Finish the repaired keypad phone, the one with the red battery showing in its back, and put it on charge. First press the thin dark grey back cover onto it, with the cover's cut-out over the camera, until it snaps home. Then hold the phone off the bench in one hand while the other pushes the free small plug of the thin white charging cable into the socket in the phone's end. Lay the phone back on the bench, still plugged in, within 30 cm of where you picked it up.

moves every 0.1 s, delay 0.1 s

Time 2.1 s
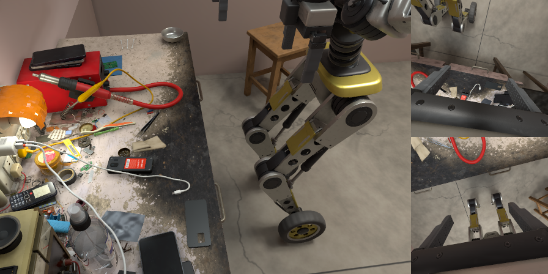C545 R509593466500600500488500599110e504551537 L544586389500600500513500401110e609539359

hold
L500503500502496499500
L500509501504490498500
L501517502507483497500
L501524503511475495500e505506498
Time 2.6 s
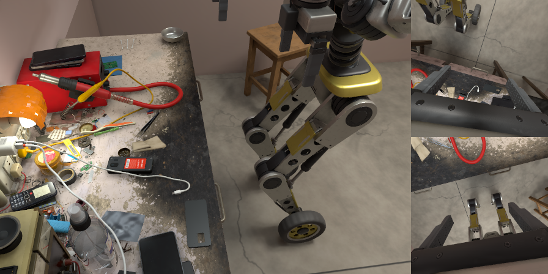C545 R509593466500600500488500599110e504551537 L544590390502600506527505404110e609541358

L501528504514469494500e507504500
L500529505515466494500e509503502
L499530505514466494500e509501503
L499530504514466493500e508499504
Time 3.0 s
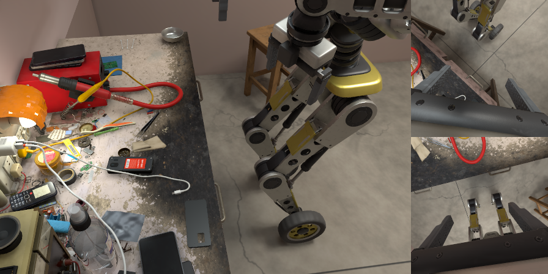C545 R509593466500600500488500599110e504551537 L544603391502596529570519432110e613542359

L499529503515466493500e508498504
L498528502515466494500e507498504
L496527502514466494500e505498503
L494526501514466494500e502500501
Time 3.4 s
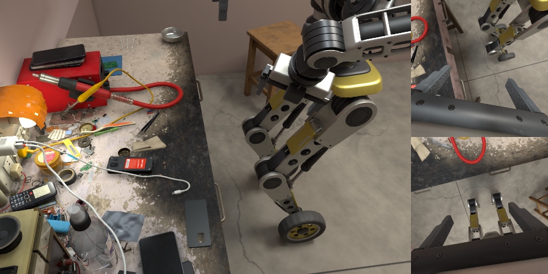C545 R509593466500600500488500599110e504551537 L543616393491587549596521481110e615542360

L493525499515466494500e501502499
L491523496515466494500
L489521494514466493500
L488519493514466493496
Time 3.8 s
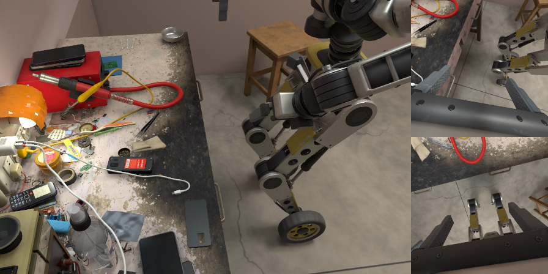C545 R509593466500600500488500599110e504550537 L539626391470576557593509536110e615543359

L486518491512466493500
L485518488509465491496
L484517485507465489500
L482516484505465488495
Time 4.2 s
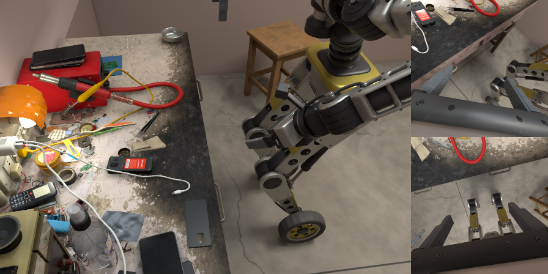C545 R509593466500600500488500599110e504550537 L533634386452573548562490578102e612545357

L481514482504465488500
L480513480504464488496
L479511478504464487500
L478509477504464487495
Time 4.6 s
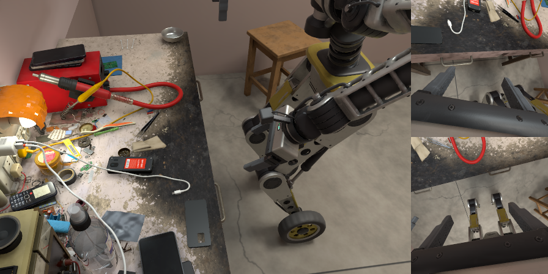C545 R509593466500600500488500599110e504550537 L525639379446580528517478596093e602541356

L478507476504464487500
L479507475505465488495
L478507476505465488500
L478506476504465487500
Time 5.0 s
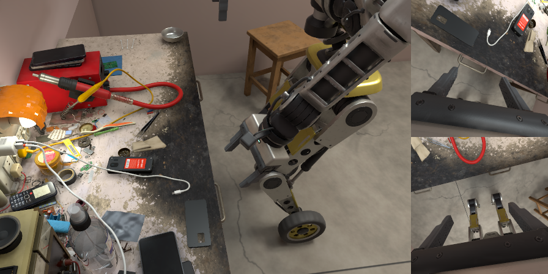C545 R509593466500600500488500599110e504550537 L514643366455589504454473585083e573530363

L484504484503474491500
L493502494502488496500
hold
hold
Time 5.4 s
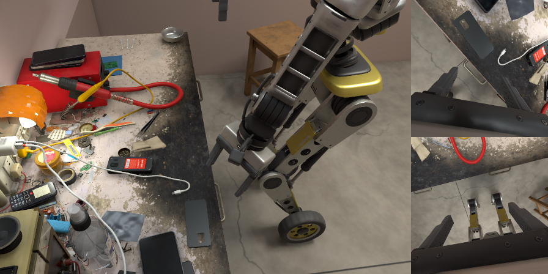C545 R509593466500600500488500599110e504550537 L510644362463593497433476570083e560527370

hold
hold
L500500500
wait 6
Le505501497
Le506502496
Le509503493
Le516507487
Le526512478
Le538520468
Le547527462
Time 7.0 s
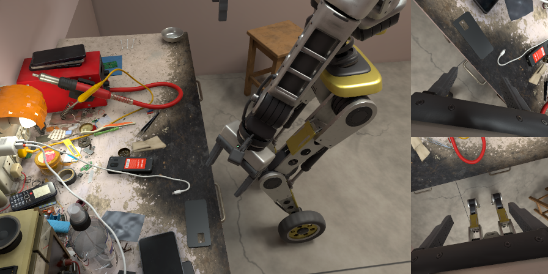C545 R509593466500600500488500599110e504551537 L508644362460592495434475570083e563529368

Le551533460
Le549537462
L506502509503503497500e540536471
Le528530482
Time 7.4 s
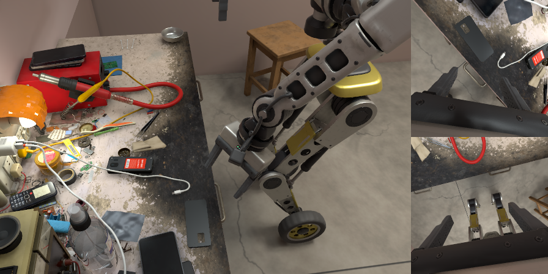C545 R509593466500600500488500599110e504550537 L510644362463593497433476570083e581542354

Le521529487
Le521530488
Le519531490
Le515528493
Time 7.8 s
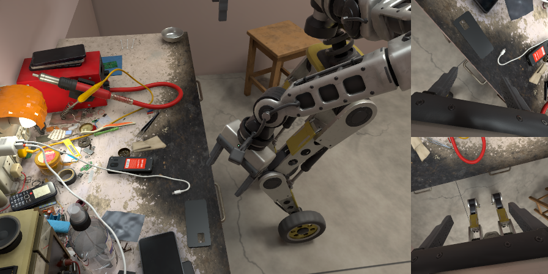C545 R509593466500600500488500599110e504551537 L510644362463593496434476571083e590555349

L499500500500500500496e512525495
L495502496501493497500e505535494
L489503488502482494500
L485505483503475491495e491579499
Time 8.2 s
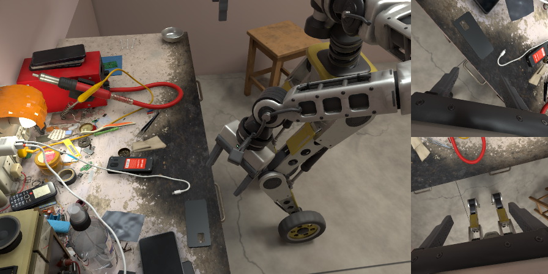C545 R509593466500600500488500599110e504550537 L508644361466594495428477565079e593572346

L483506480504470489500e476584508
L480505480504467488496
L480505480504466488500
L481504482503468489500
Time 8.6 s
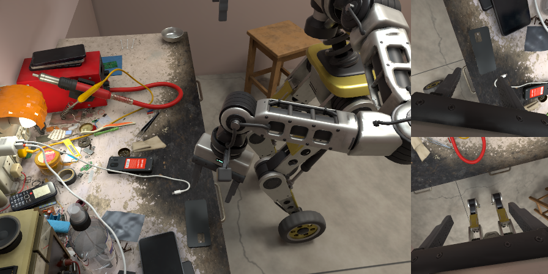C545 R509593466500600500488500599110e504551537 L501647352485598490404488524070e578601352

L486503486502475491500
L491502490501483493500
L495501494500491497500
L498501498500497499497
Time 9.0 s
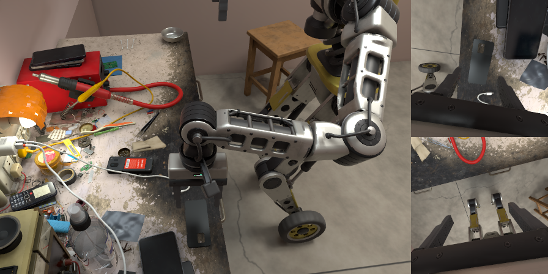C545 R509593466500600500488500599110e504551537 L495648347501600491400500491070e566605356

L500500500500499500497
hold
hold
hold
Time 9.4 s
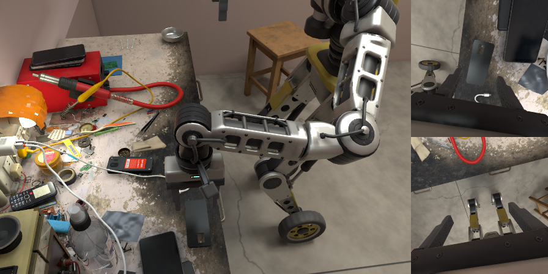C545 R509593466500600500488500599110e504551537 L495648347501600491401500490067e566605356

hold
L500506499
L500514499
L500522499
L501526499
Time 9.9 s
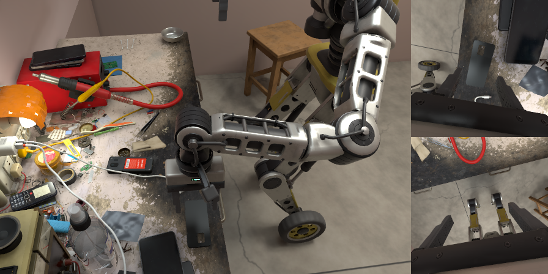C545 R509593466500600500488500599110e504551537 L495652347501600491401500490067e566606357

L501524499
L500518499500500501500
L500513500
L500510500
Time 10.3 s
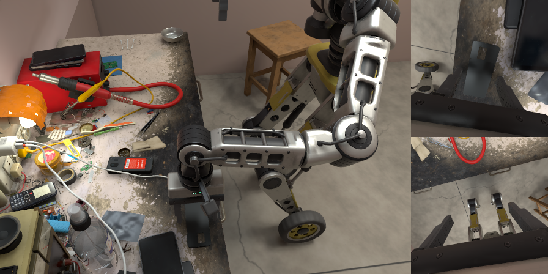C545 R509593466500600500488500599110e504551537 L496661346501600491401500490067e567609358

L500506500
hold
hold
L500502500500500500460
L500502500500500500460
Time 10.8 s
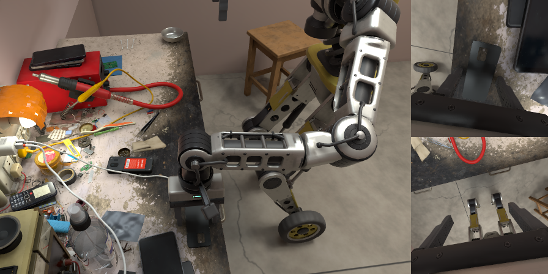C545 R509593466500600500488500599110e504551537 L495663346501600491401500490067e567609358

L499502500500500501460
L499502500500500501490
L499502499500500500490
L500502499500500500490
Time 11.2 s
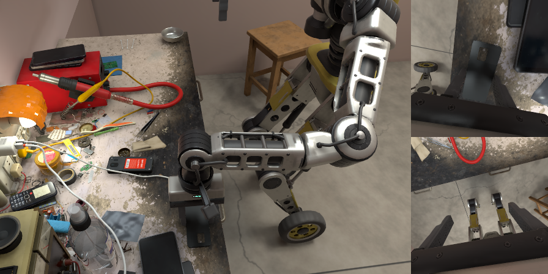C545 R509593466500600500488500599110e504551537 L496663346501600492401500490051e566609358

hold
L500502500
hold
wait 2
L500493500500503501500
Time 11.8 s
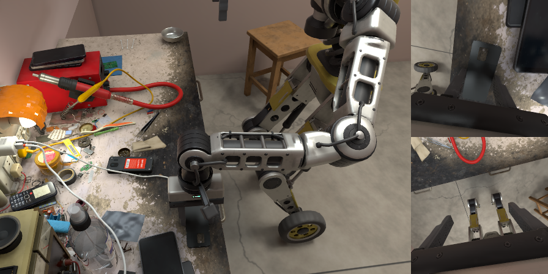C545 R509593466500600500488500599110e504551537 L495663346501600492401500490051e566609358

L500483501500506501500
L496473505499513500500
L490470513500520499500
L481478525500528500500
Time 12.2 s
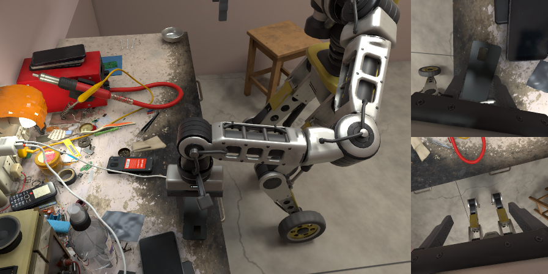C545 R509593466500600500488500599110e504551537 L493653349499600491400500509052e565606357

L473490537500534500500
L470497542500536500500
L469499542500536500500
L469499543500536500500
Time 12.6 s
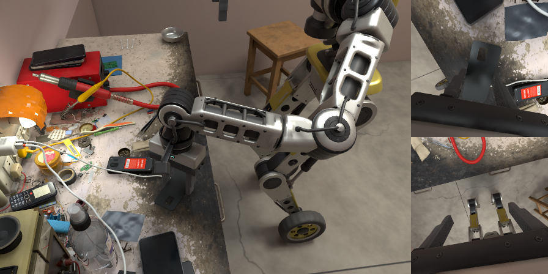C545 R509593466500600500488500599110e504551537 L481650366495600493419500558052e554607362

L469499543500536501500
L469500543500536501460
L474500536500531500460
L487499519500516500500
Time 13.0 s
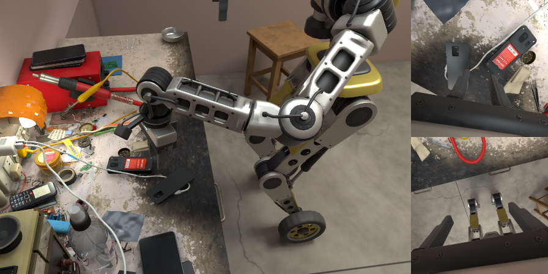C545 R509593466500600500488500599110e504551537 L468650384493600496459500591008e542607371

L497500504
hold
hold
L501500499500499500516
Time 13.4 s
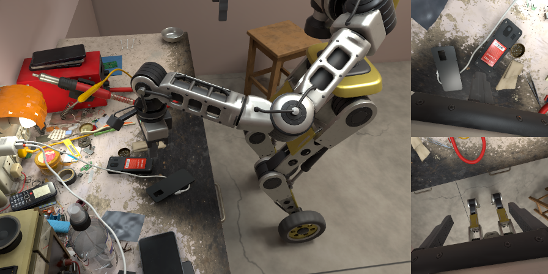C545 R509593466500600500488500599110e504551537 L467650385492600497462500592000e541607372

L506499494499496501500
L513498487498491501533
L522497478496485502500
L527497473495481502516
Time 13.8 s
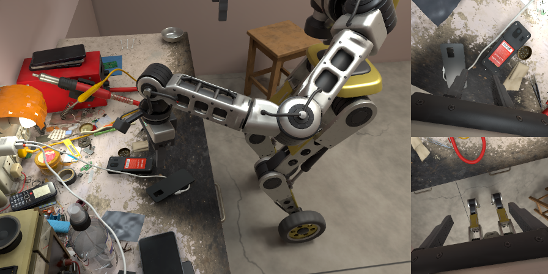C545 R509593466500600500488500599110e504551537 L473649379491599492450502586048e547607368

L523497476496484502500
L516498484498489501500
L508499492499494500500
L503500497
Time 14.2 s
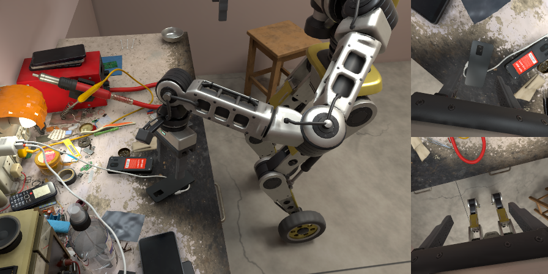C545 R509593466500600500488500599110e504551537 L480648372491599486435505576062e554607362

hold
hold
L500507500
L499514500500500501496
L499521499
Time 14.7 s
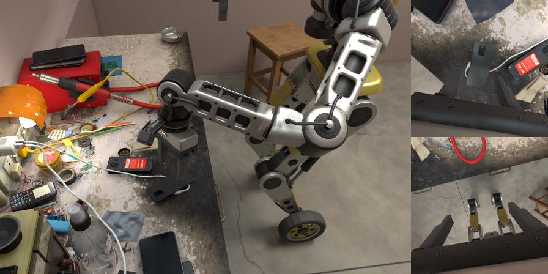C545 R509593466500600500488500599110e504551537 L480650372491599486435505576062e555608363

L500524499500501501495
L500520499
L500514499499500501500
L499510499
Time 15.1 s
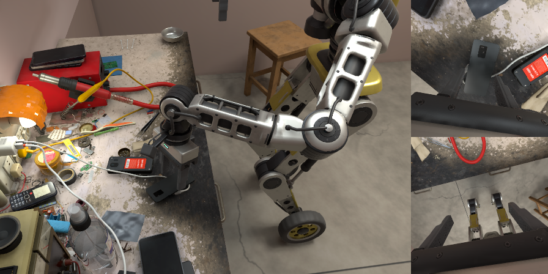C545 R509593466500600500488500599110e504551537 L480659371490598486436504576057e556610363

L499508499
L499505499
L500502500
hold
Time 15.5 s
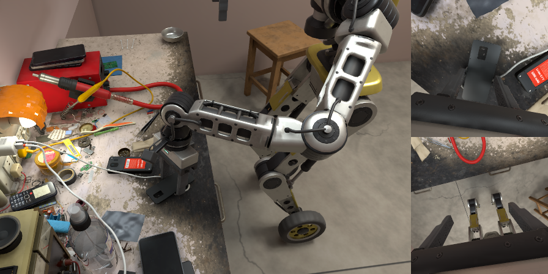C545 R509593466500600500488500599110e504551537 L480662371489598485435504576057e556611364

L500501501501500500490
L500501500501500500490
L500501500500500500460
L500501500500500500490
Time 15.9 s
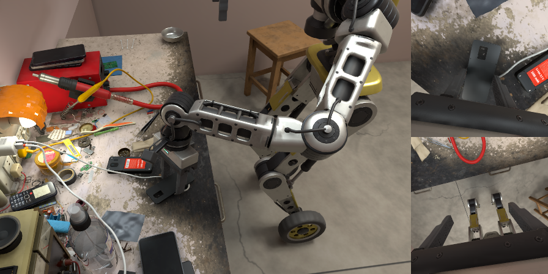C545 R509593466500600500488500599110e504551537 L480662371489598486435504576051e556611364

L500501500500500500490
L500501500500500500490
hold
hold
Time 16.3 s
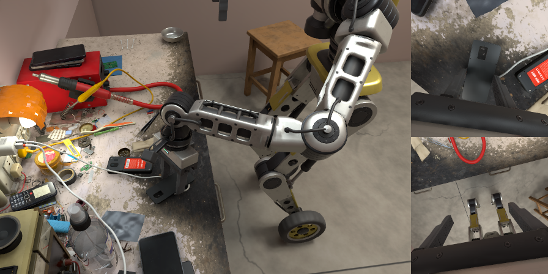C545 R509593466500600500488500599110e504551537 L480662371489598485435504576051e556611364

hold
hold
L500494500501501500500
L499485501501502500500
L497475503500505500500
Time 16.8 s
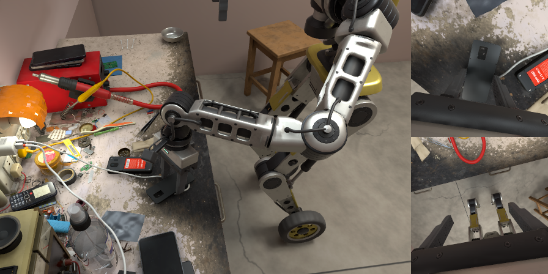C545 R509593466500600500488500599110e504551537 L480660371489598486436504577051e556610363

L493470508500508500500
L484477519501515500500
L475488531501523501500
L471496536501526501500
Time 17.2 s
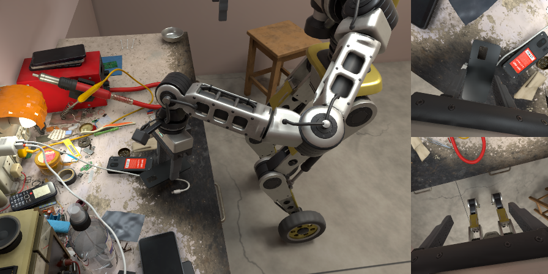C545 R509593466500600500488500599110e504551537 L475650377487599489451503587051e549607366

L470499537501525501500
L472500535501523500500
L476500531501521500500
L482500523501516501500
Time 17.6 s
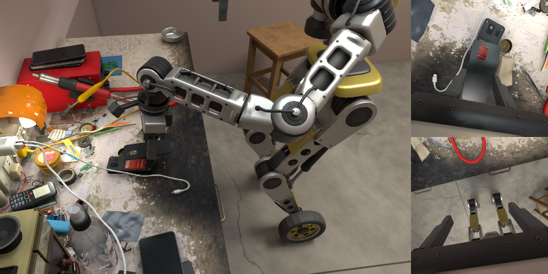C545 R509593466500600500488500599110e504551537 L462649393484599496486502599051e538606375

L488500515501510501500
L494500508501505500500
hold
hold
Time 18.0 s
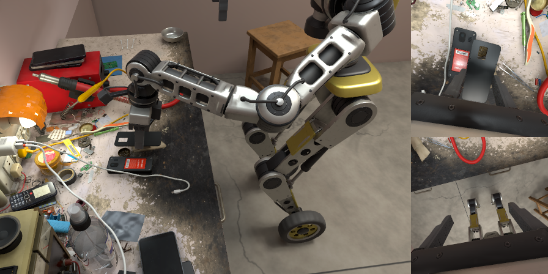C545 R509593466500600500488500599110e504551537 L458649398483599500500500600051e535606378

hold
hold
L497502491
L493504482500499501500
L490506476
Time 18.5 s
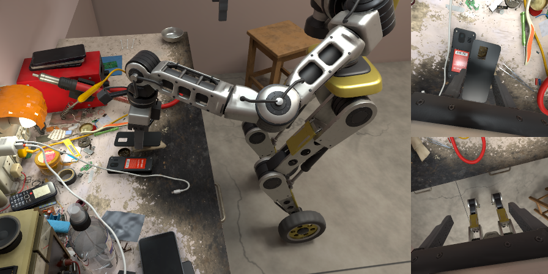C545 R509593466500600500488500599110e504551537 L457650396483599500499500600051e535605378

L489508474501500501500
L492509480501500501500
L495510489
L498511496
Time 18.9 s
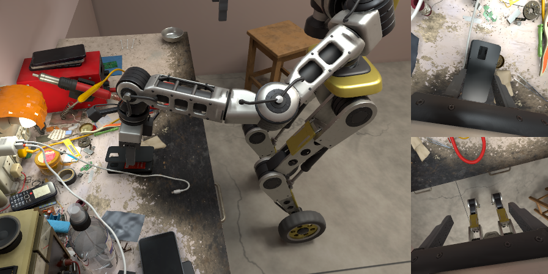C545 R509593466500600500488500599110e504551537 L453654386482598501499499600051e534604378

L500512499
L500512500
L500511500
L500509500
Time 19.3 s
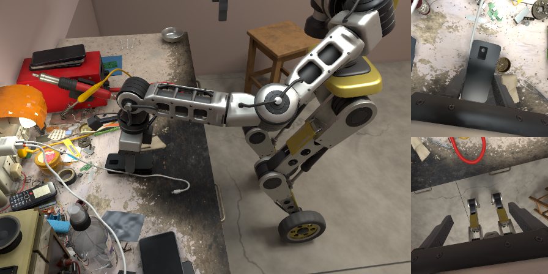C545 R509593466500600500488500599110e504551537 L453659386482598501499499600051e534606379

L500508500
L500510500
L500513500
hold
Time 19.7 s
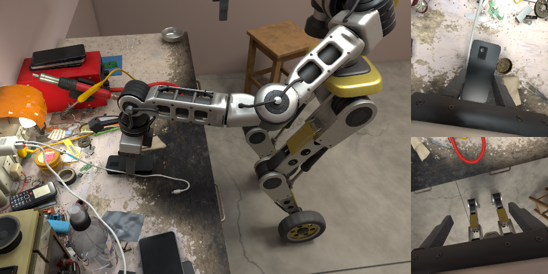C545 R509593466500600500488500599110e504551537 L453659386481598501499499600051e534606379

hold
hold
L501515500
L501516500
L501518500
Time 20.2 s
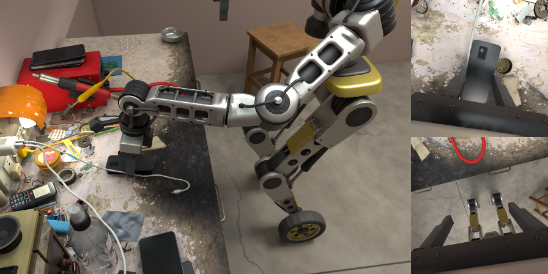C545 R509593466500600500488500599110e504551537 L453659386481598501499499600051e535606379

L501519500
hold
L501519500
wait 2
L501512500
L501506500
L501501500501498498500
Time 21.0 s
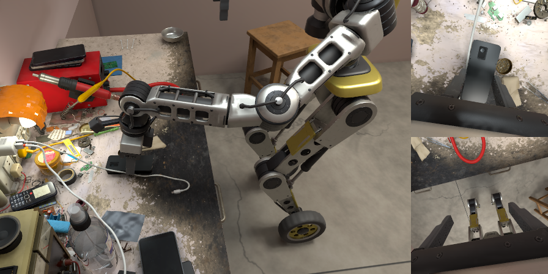C545 R509593466500600500488500599110e504551537 L452660386481598501499499600051e535607379

L500497500503498498500
L500496500
L500497501501499499500
L500499501
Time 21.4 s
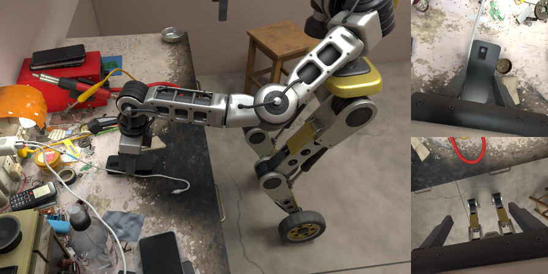C545 R509593466500600500488500599110e504551537 L453659386482598503497497600051e534606379

hold
hold
L500502500500500501500
L499504500500499502500
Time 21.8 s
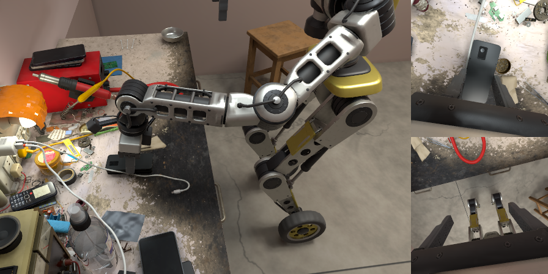C545 R509593466500600500488500599110e504551537 L452658386483598503496497600051e534606379

L499505499
L500505500
L500507500
L500509500
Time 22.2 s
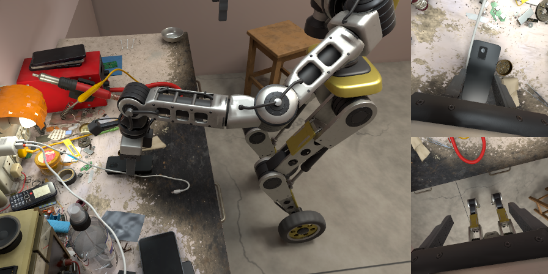C545 R509593466500600500488500599110e504551537 L452660386481598502495497600051e535607379

L501512500
L501514500500500499500
L501515500
hold
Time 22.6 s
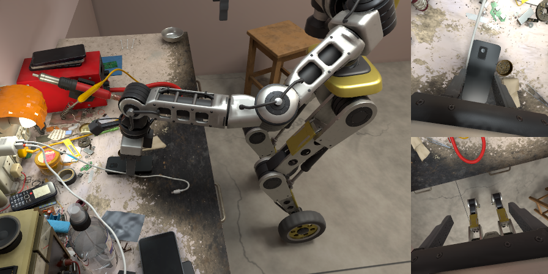C545 R509593466500600500488500599110e504551537 L452660386480598501496498600051e535607379

hold
L501505501
L501495502
L503482505501498499500
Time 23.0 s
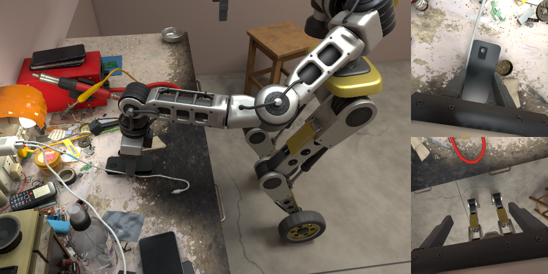C545 R509594466500600500488500599110e504551537 L452660386481598502495497600051e535607379

L504470507500494500500
L507466510500488500500
L509469511500481500500
L510480510500469500500
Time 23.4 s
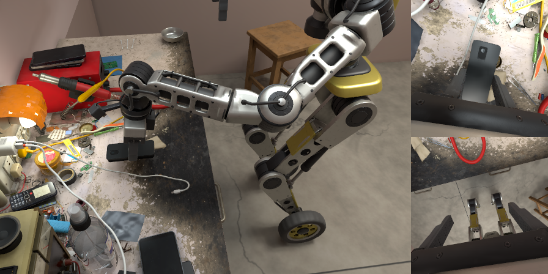C545 R509593466500600500488500599110e504551537 L455647390480598498478497597051e536604376

L511490507500459499500
L511497505501454499500
R500501499499500500497 L511498505500452500500
R499505496496501501500 L512498505500452500500
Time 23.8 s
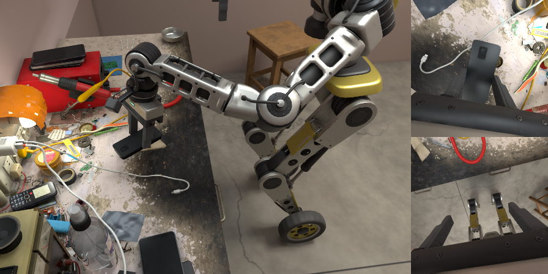C545 R509593466500600499488501599110e504551537 L460644393486598487422497563051e535607379

R496510492492502501490 L512498505500452500500
R494518487486504502500 L512499505500452500500
R492523482480505503492 L512499506500452499500
R491526479477506503500 L512498507500452499500e494496506
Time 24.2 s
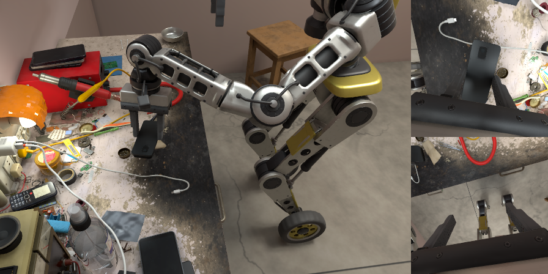C545 R506600460496598479493520598092e502558542 L465643395498598481400497495051e532609385

R490527477476506503492 L512498507500452500500e495486496
R490527477476506504500 L513498506500452500500e496482491
R490526478475507504493 L512498508500452500500e497481490
R490526478475507503500 L512498508500452499500e498481490
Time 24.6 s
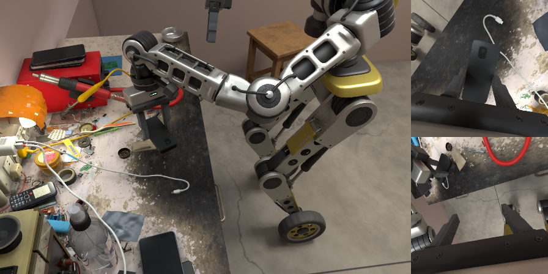C545 R502612450488584447500554584077e502573551 L471642398511598484428497430051e530603382

R489525478475506503492 L512498508501452499500e500480488
R490525479475506504500 L511498508501452500500e502480486
R490525480475507504492 L511498509501452500500e503479485
R490525480475507504500 L511497509501452500500e505483485
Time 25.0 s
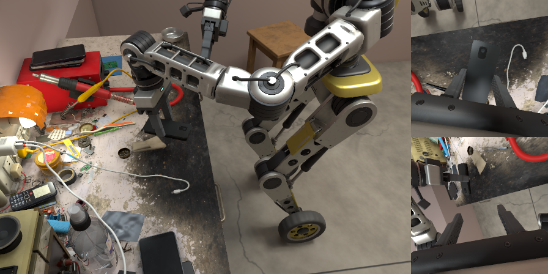C545 R498623441479558422503581559061e506593556 L476641402519598496492497400051e531594376

R490523480476506504492 L510497508501453500500e508494487
R491521483479505503500 L508498508501459500500e509502490
R492518486482505503500 L507499507500465499500
R493517488483505503494e544560488 L507499506500467499500
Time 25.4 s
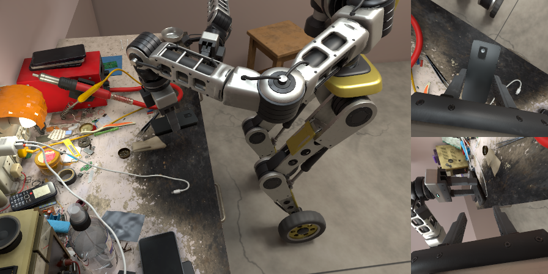C545 R494632433470530409503595530053e518618555 L479641406518598508552497415051e535593372

R492518487482505503500e556564480 L507499506500463500500
R490520487481506503497e555552475 L507498507501461500500
R492516490484505502500e539532478 L505498506501468500500
R495511494489504501500 L503499503500478500500
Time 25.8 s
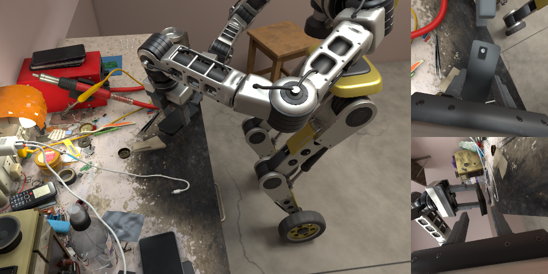C545 R491639428463505407501600505044e538639546 L482640408511598517588498453051e540595367

R497506497 L501500501500489500500
R499502499 L501500500
hold
R500500500500500500500
hold
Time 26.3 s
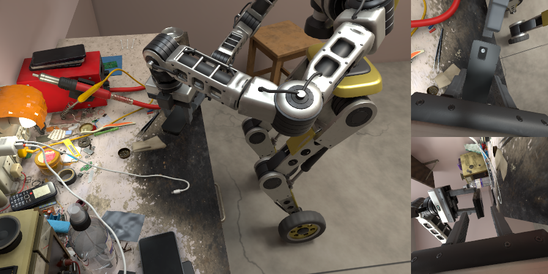C545 R490641427461500408500600500044e541641544 L483640409510598518592498462051e541596367

hold
R497500493
R494499486500501501493
R493499481
R492500481500501500490
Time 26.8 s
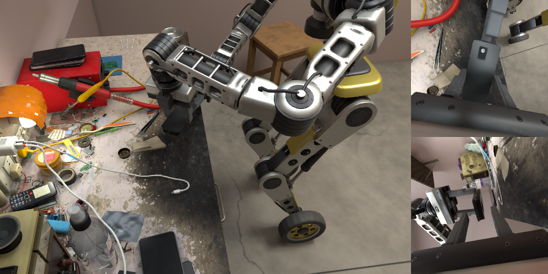C545 R489641423461500408499600500037e539641538 L483640409510598518592498461051e541596367

R493500483
R494500486
R497500492
hold
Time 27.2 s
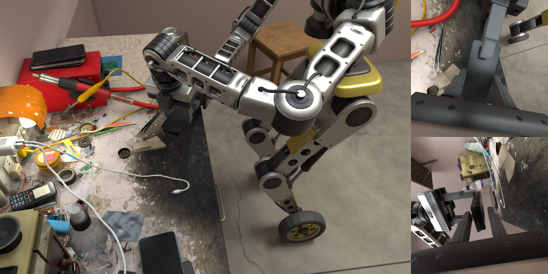C545 R486640416460500408499600500032e538640532 L483640409510598518592498461051e541596367

hold
R500500501500500500468
hold
hold
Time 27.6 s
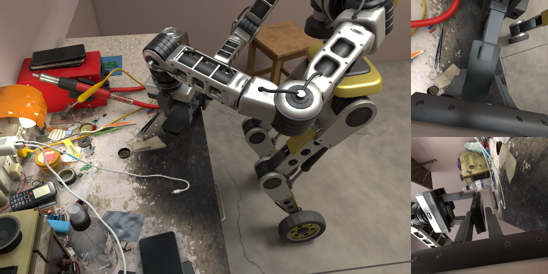C545 R486641416460500408500600500014e538640532 L483640409510598518592498461051e541596367

hold
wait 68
L500500500500500500520
hold
hold
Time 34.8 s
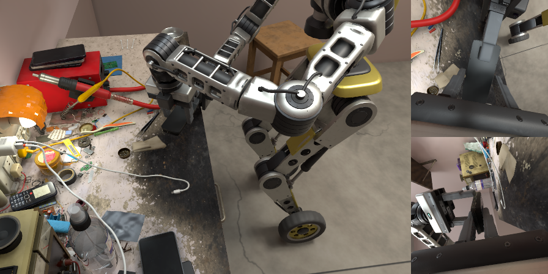C545 R486641416460500408500600500014e538640532 L483640409509598518592498461071e541596367

hold
L500498499
L498491496
L497486492500503500497
L498488488499515500500
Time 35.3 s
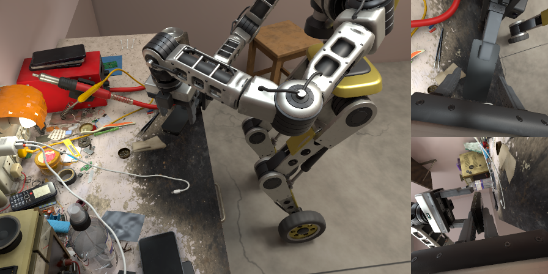C545 R486641416460500408500600500014e538640532 L482637407510598518592498461071e541594366

L500493486499529501500
L502498485499538501500
L502500484498543502495
L502501484498545502500
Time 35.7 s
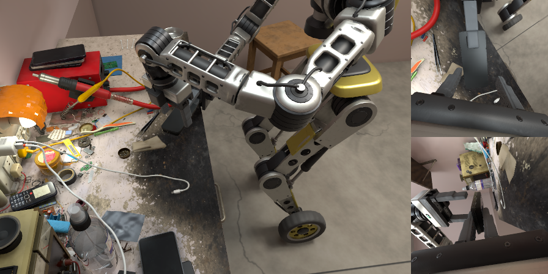C545 R486641416460500408500600500014e538640532 L482635401515598511565498424063e539592367

L502502484499545502497
L501502484500545502500e502493496
L501501484500545502497
L501501485500545502500
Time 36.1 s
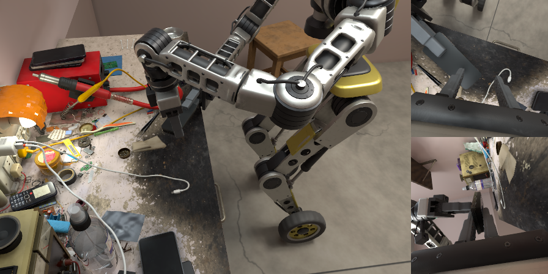C545 R486641416460500408500600500014e538640532 L483635394515599499503499400057e540589365

L501501485501545502500
L500501485501545502500
L500501485501544502495
L500502486502544502500
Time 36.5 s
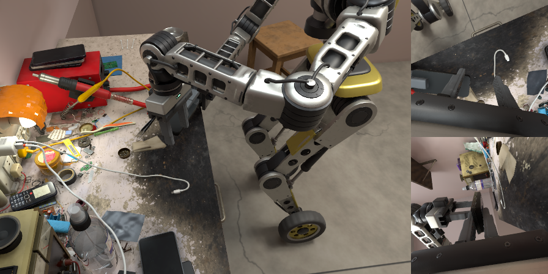C545 R486641416460500408500600500014e538640532 L483636388509599492439499420052e544588362

L500503486502545501497e513495490
L501505486502545501500e511494491
L500507486502545501496
L500511485502545500500
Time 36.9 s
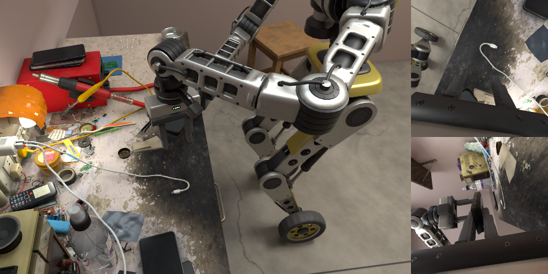C545 R486641416460500408500600500014e538640532 L483638381501600492403499476045e550587358

L500514485502545499496
L501514485502545499500
L501514486502545499496
L501515485502545499500
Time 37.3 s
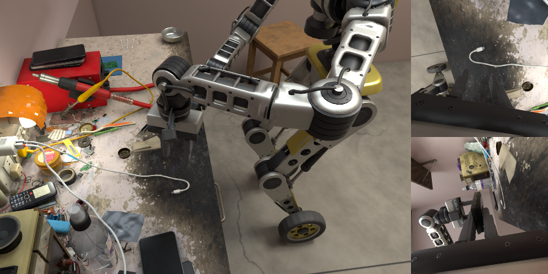C545 R486641416460500408500600500014e538640532 L484643375498600496409500542037e554588356

L501515485502545499497
L501514486501543498500
L501512487501539498500
L501509490501530499500e499499500
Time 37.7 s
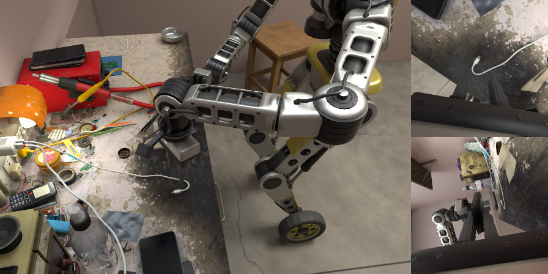C545 R486641416460500408500600500014e538640532 L484650368499600499454500589034e555589355

L501506493500519500500e500497499
L500502497500509500500
L500500500500503500500
hold
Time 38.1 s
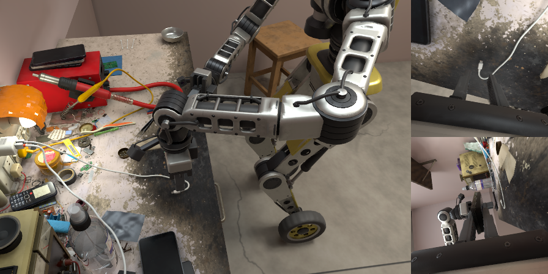C545 R486641416460500408500600500014e538640532 L484652366500600500477500597034e555589355

L500500500
hold
hold
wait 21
L500508500500499500494
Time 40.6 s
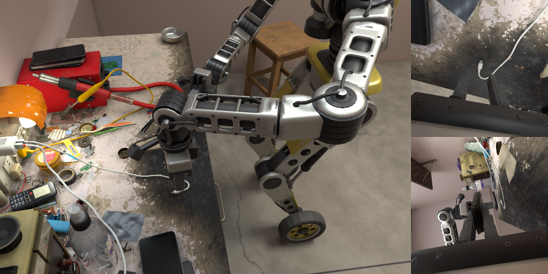C545 R486641416460500408500600500014e538640532 L484652366500600500477500597034e555589355

L500516500500498500491
L500521500500498500500
L500521500500498500500
L500517500
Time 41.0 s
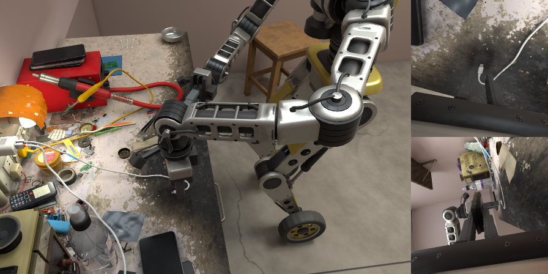C545 R486641416460500408500600500014e538640532 L484660366500600500474500597025e554592356

L500512500
L500506500
hold
hold
L500501500500500500476
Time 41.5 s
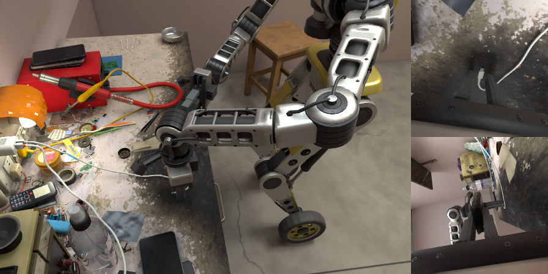C545 R486641416460500408500600500014e538640532 L484663366500600500474500597025e554593357

hold
hold
hold
hold
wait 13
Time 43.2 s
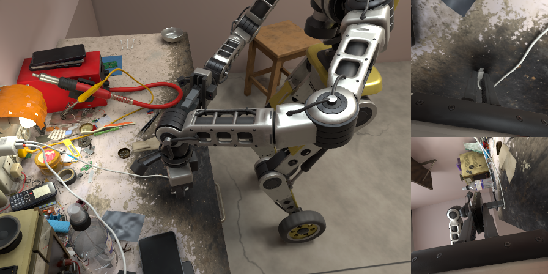C545 R486641416460500408500600500014e538640532 L484663366500600500474500597010e554593357

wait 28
L500493502500491500500
L499484503501482500500
L497473504501471501500
L497469505501462501500
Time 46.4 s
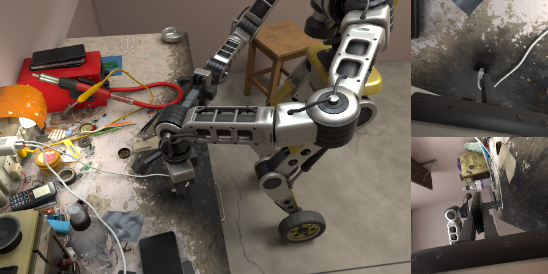C545 R486641416460500408500600500014e538640532 L484658367500600500456500590010e555591356

L496474506501457501500
L495483507501455501500
L494490507500454501500e494496502
L494494507500454501500
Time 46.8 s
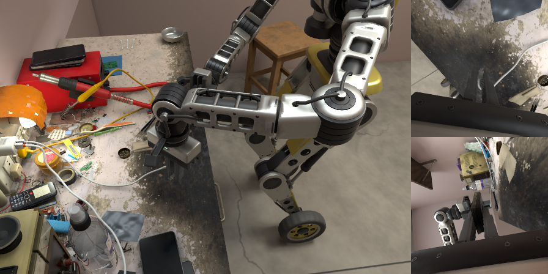C545 R486641416460500408500600500014e538640532 L482649370497600500411497545010e554589356

L494495507500454501500
L494496507500454501500
L493495507500454502500
L494495507499454501500
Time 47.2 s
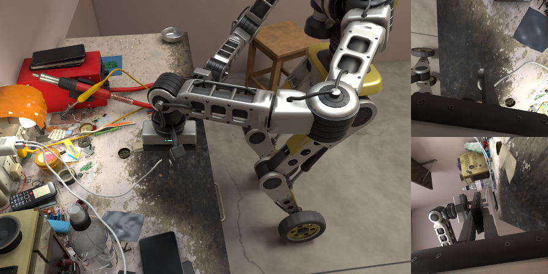C545 R486641416460500408500600500014e538640532 L479646373496600498403496477010e551590358

L495495506499454501500
L494495507499454501500e490499506
L495495507499454501500e488498507
L495495507499454500500
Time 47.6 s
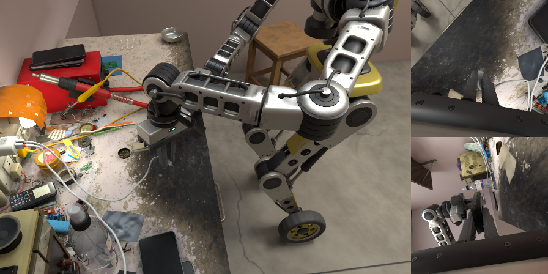C545 R486641416460500408500600500014e538640532 L477644376497600493440493420010e547590360

L495495506498453500500
L495495507498453500500
L496495507498454500500
L496495507499454500500
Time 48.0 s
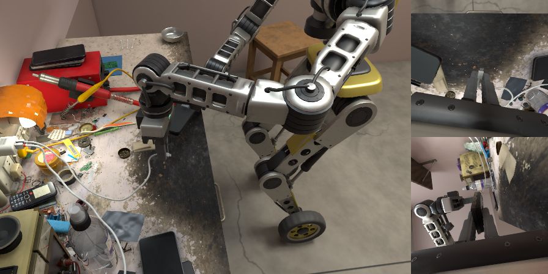C545 R486641416460500408500600500014e538640532 L475642379503600491506491401010e542591365

R500500500501500502500 L495495508499454499500e487499511
R500500500502500504500 L495496509499454499500e489498510
R500499500503500506500 L496496510499456499500
R500499500503500508500 L498496511499460499500
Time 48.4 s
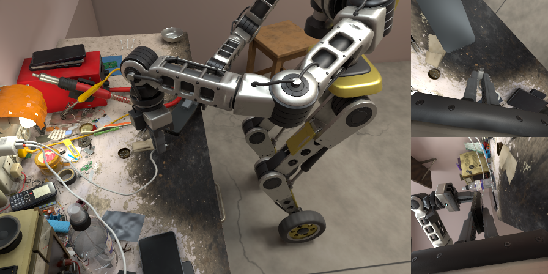C545 R486641416460500408496600502014e537640532 L473640382510599493568489427010e536591369

R500500500502500507500 L502497513500469499500
R500500500502500504500 L505499513500480500500
R500500500501500502500 L504500508500490500500
hold
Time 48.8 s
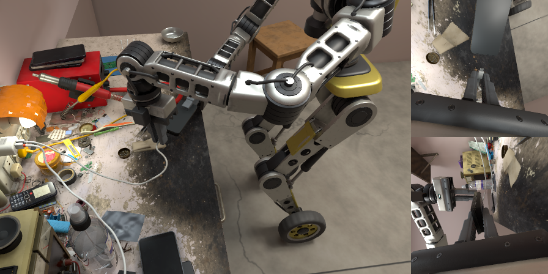C545 R486640416460500408487599506014e537640532 L473639387512599497591488460010e536592370

hold
L500500500
hold
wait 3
L500500500500499500500
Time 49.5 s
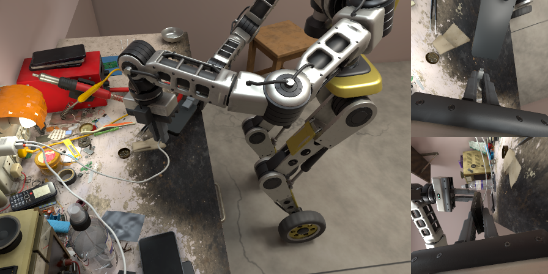C545 R486641416460500408487599506014e537640532 L474639388513599498591488461010e536592370

hold
hold
hold
hold
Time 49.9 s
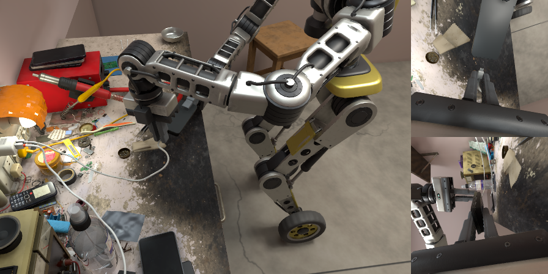C545 R486641416460500408487599506014e537640532 L474639388513599498591488461010e536592370

hold
hold
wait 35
L500502501501500502500
L500504503502500505500
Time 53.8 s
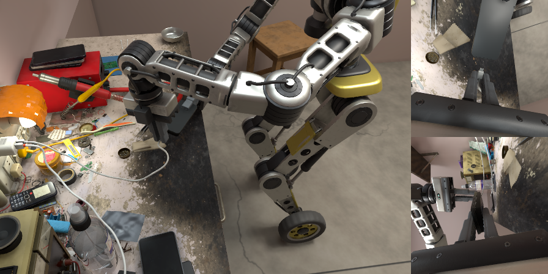C545 R486641416460500408487599506014e537640532 L473639388511599498592489461010e536593370

L500506504504500509500
L501507505505500511500
L501505505505500509500
L501503504504500506500
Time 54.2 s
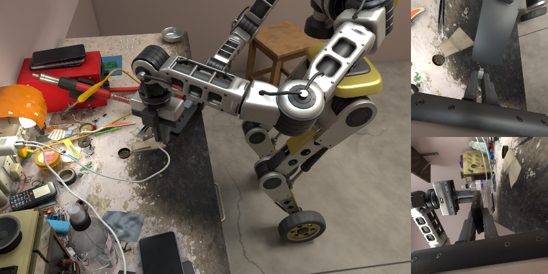C545 R486641416460500408487599506014e537640532 L474642390498600504592504461010e543596365

L501502504502500503500
L502501504
L502501504
L502500505
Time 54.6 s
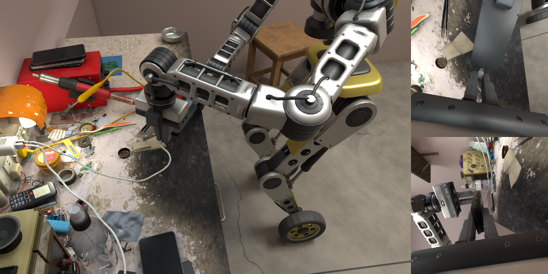C545 R486641416460500408487599506014e537640532 L474642392495600506592507461010e544596364

L502500505
L502500505
L502500505
L502500504
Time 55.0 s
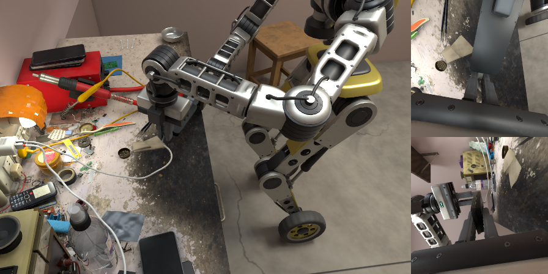C545 R486641416460500408487599506014e537640532 L475642393495600506592507461010e544597364

hold
L500500500
L499500498
L499500497
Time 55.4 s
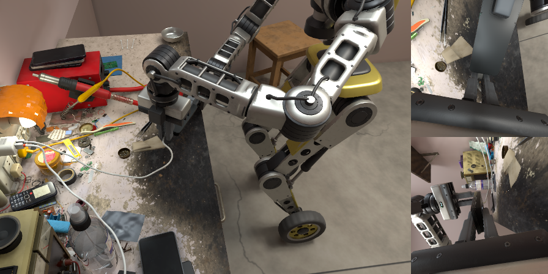C545 R486641416460500408487599506014e538640532 L475642393495600506592507461010e544597364

L499500498
hold
hold
hold
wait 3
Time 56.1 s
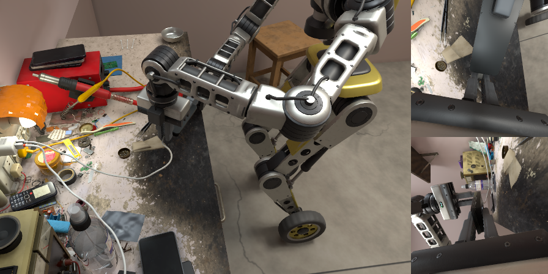C545 R485641416460500408487599506014e537640532 L475642393495600507592507461010e544597364

hold
hold
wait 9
L500500500
L500500500500500500540
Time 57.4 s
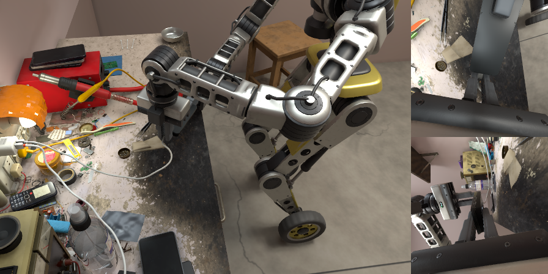C545 R485641416460500408487599506014e537640532 L475642393495600506592507461010e544597364

L500500500500500500540
L501500500500500500540
L501500500499500500529
hold
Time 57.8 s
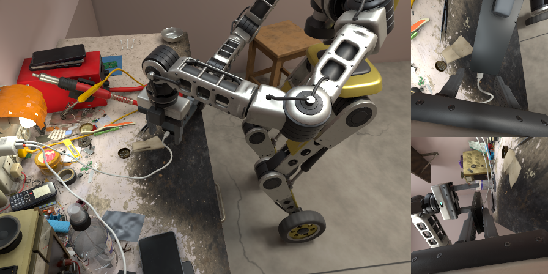C545 R486641416460500408487599506014e538640532 L475642393495600506592507461079e545597364

hold
L500500501500500501500
L503500505500500504500
L507499510500499507493
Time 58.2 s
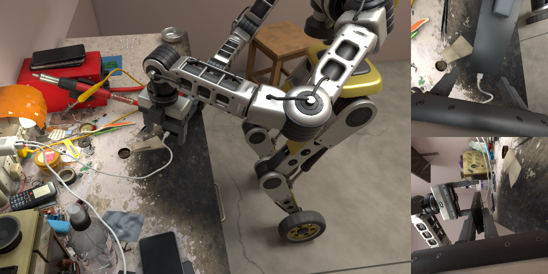C545 R486641416460500408487599506014e538640532 L476642394492600506592509461079e546597363

L512499522500499506500e509501494
L515500532500499502497e501501500
L513501530
L509501522
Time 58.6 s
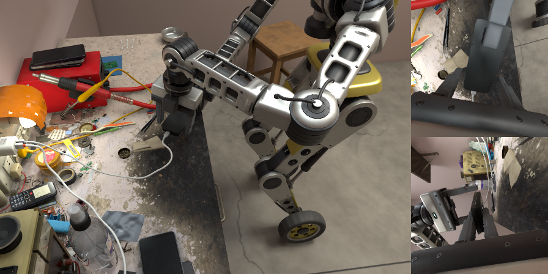C545 R486641416460500408487599506014e538640532 L481642405487599505592514462069e547598363

L505500511
hold
L500500500
L500500500500500500460
L500500500500500500460
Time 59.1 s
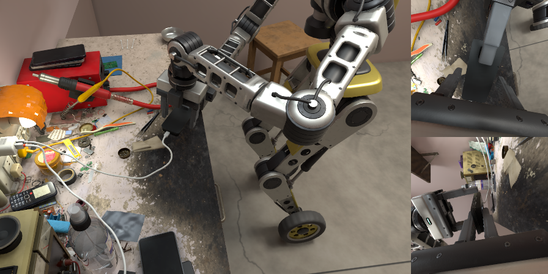C545 R486641416460500408487599506014e538640532 L482642408487599505592514462069e547598363

L500500500500500500460
L500500500500500500490
L500500500500500500490
L500500500500500500490
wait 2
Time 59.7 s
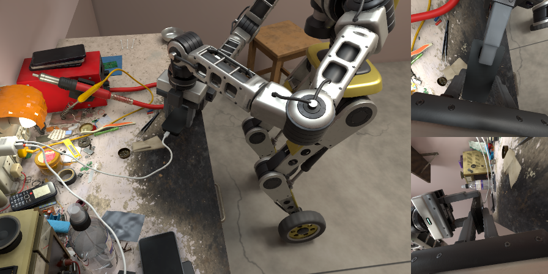C545 R486641416460500408487599506014e538640532 L482642408487599505592514462051e547598363

hold
hold
hold
hold
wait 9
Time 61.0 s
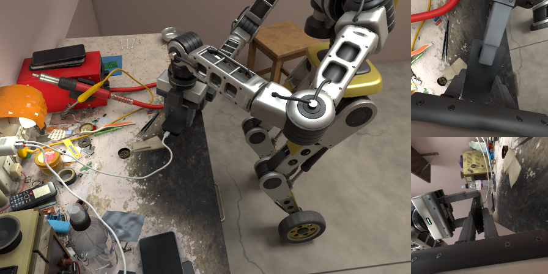C545 R486641416460500408487599506014e538640532 L482642408487599505592514462051e547598363

hold
hold
hold
hold
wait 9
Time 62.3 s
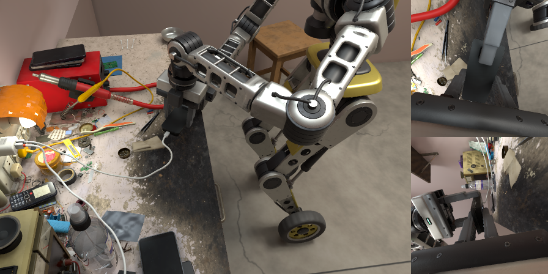C545 R486641416460500408487599506014e538640532 L482642408487599505592514462051e547598363

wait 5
R500499500500500500529
hold
hold
R500501500
R502501503 L498500497
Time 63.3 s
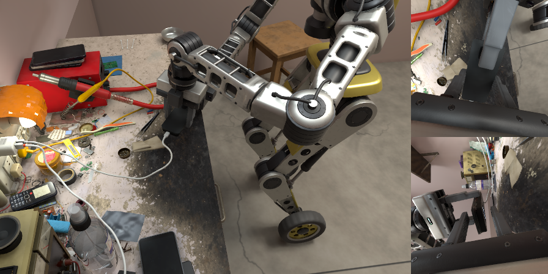C545 R486640416460500408487599506043e537640532 L482642408487599505592514462051e547598363

R505501511 L495500490
R509501521500500500504e510504520 L493501482500504500500
R513500531e516505530 L493503478500511499500
R517500538500500500504e520504537 L495507477499520498500
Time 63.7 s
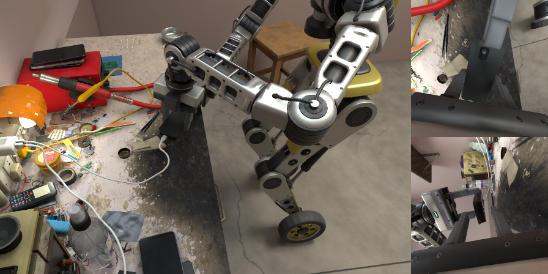C545 R489641423460500408487599506047e542642541 L480643403488599506590513458051e548598362

R517500540e520501539 L498511480498528498500
R515500535e517498534 L500514483497532498500
R511500526e511496525 L501514485497533498500
R507500515e506496516 L501513486497534498500
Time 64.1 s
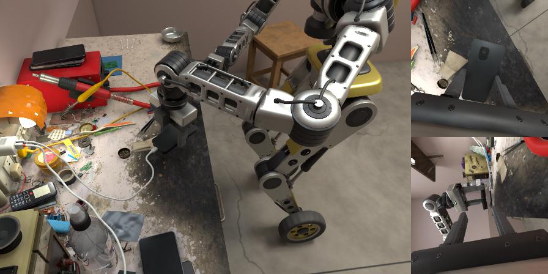C545 R495641439460500408487599506049e549641555 L479648394494600507565509424051e548597362

R503499506e502498507 L501513485496534499500
Re500500501 L501514485496534499500
L501514484496534499500
L501513486497532500500
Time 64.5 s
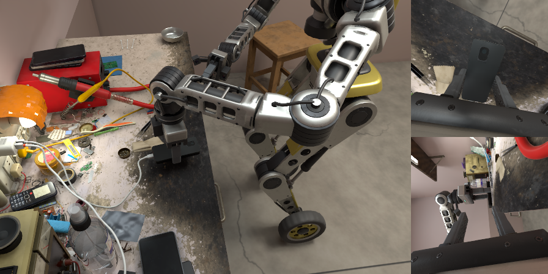C545 R497640441460500408487599506049e550641557 L480654388499600503519503402051e548597362

R500500500 L501512488497528501500
L500511490497521501500
L500510494498512500500
L500509498500506500500
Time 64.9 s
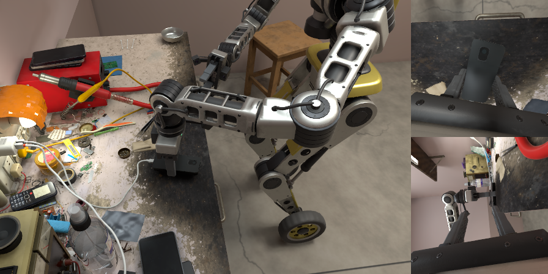C545 R497640441460500408487599506049e550641557 L480659383499600499482499402051e549598362

L500509499500502500500
L500507500
L500503500
L500502500
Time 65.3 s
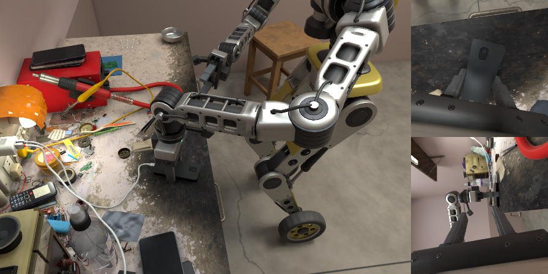C545 R497640441460500408487599506049e550641557 L480663382499600499479499402051e549599362

hold
hold
L500500500
hold
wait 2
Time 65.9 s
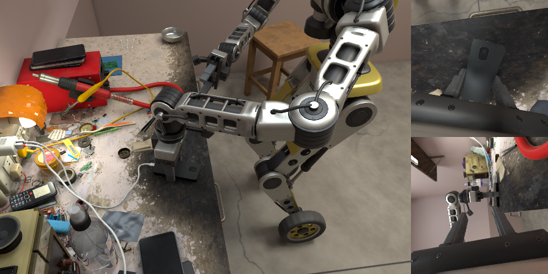C545 R497641441460500408487599506049e550641557 L480663382499600499479499402051e549599362

L500500500500500500518
hold
hold
hold
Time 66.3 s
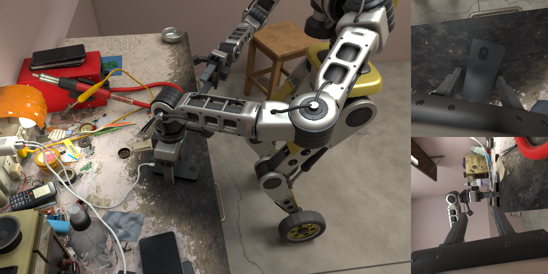C545 R497640441460500408487599506049e550641557 L480663382499600499479499402069e549599362

L500498500
L500491500
L500480500
L500468500
L500460500
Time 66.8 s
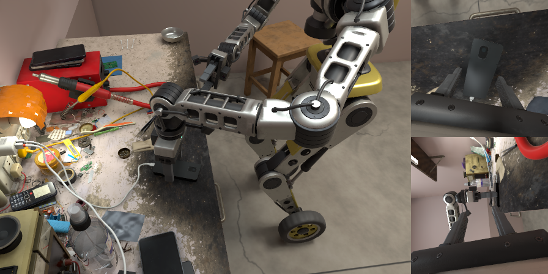C545 R497640441460500408487599506049e550641557 L480656382499600499479499402069e549596361

L500457500
L500460500
L500470500
L500481500
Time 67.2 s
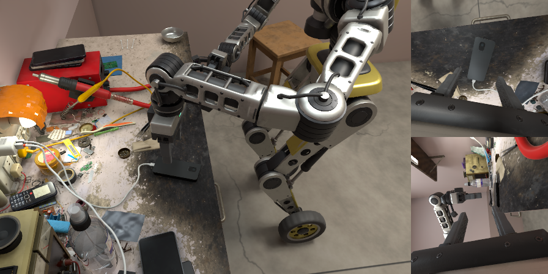C545 R497640441460500408487599506049e550641557 L480639382499600499479499402069e548591360

L500492500
hold
hold
L500500500
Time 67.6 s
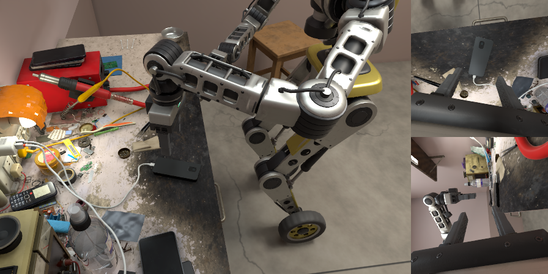C545 R497640441460500408487599506049e550641557 L480635383499600499479499402069e548590360

hold
hold
hold
hold
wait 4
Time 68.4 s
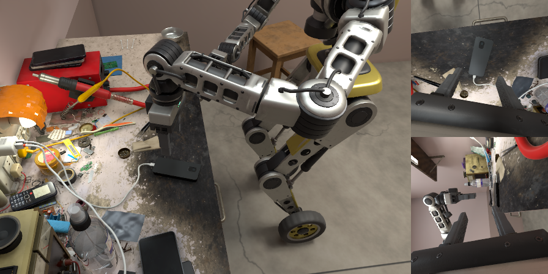C545 R497641441460500408487599506049e550641557 L480635383499600499479499402069e548590360

hold
hold
hold
hold
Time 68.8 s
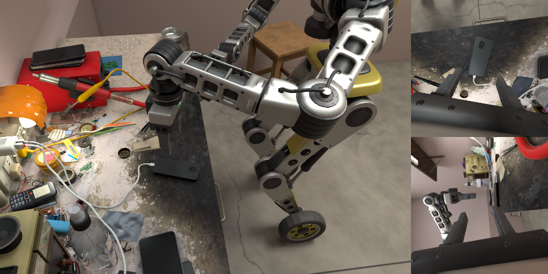C545 R497641441460500408487599506049e550641557 L480635383499600499479499402069e548590360

done
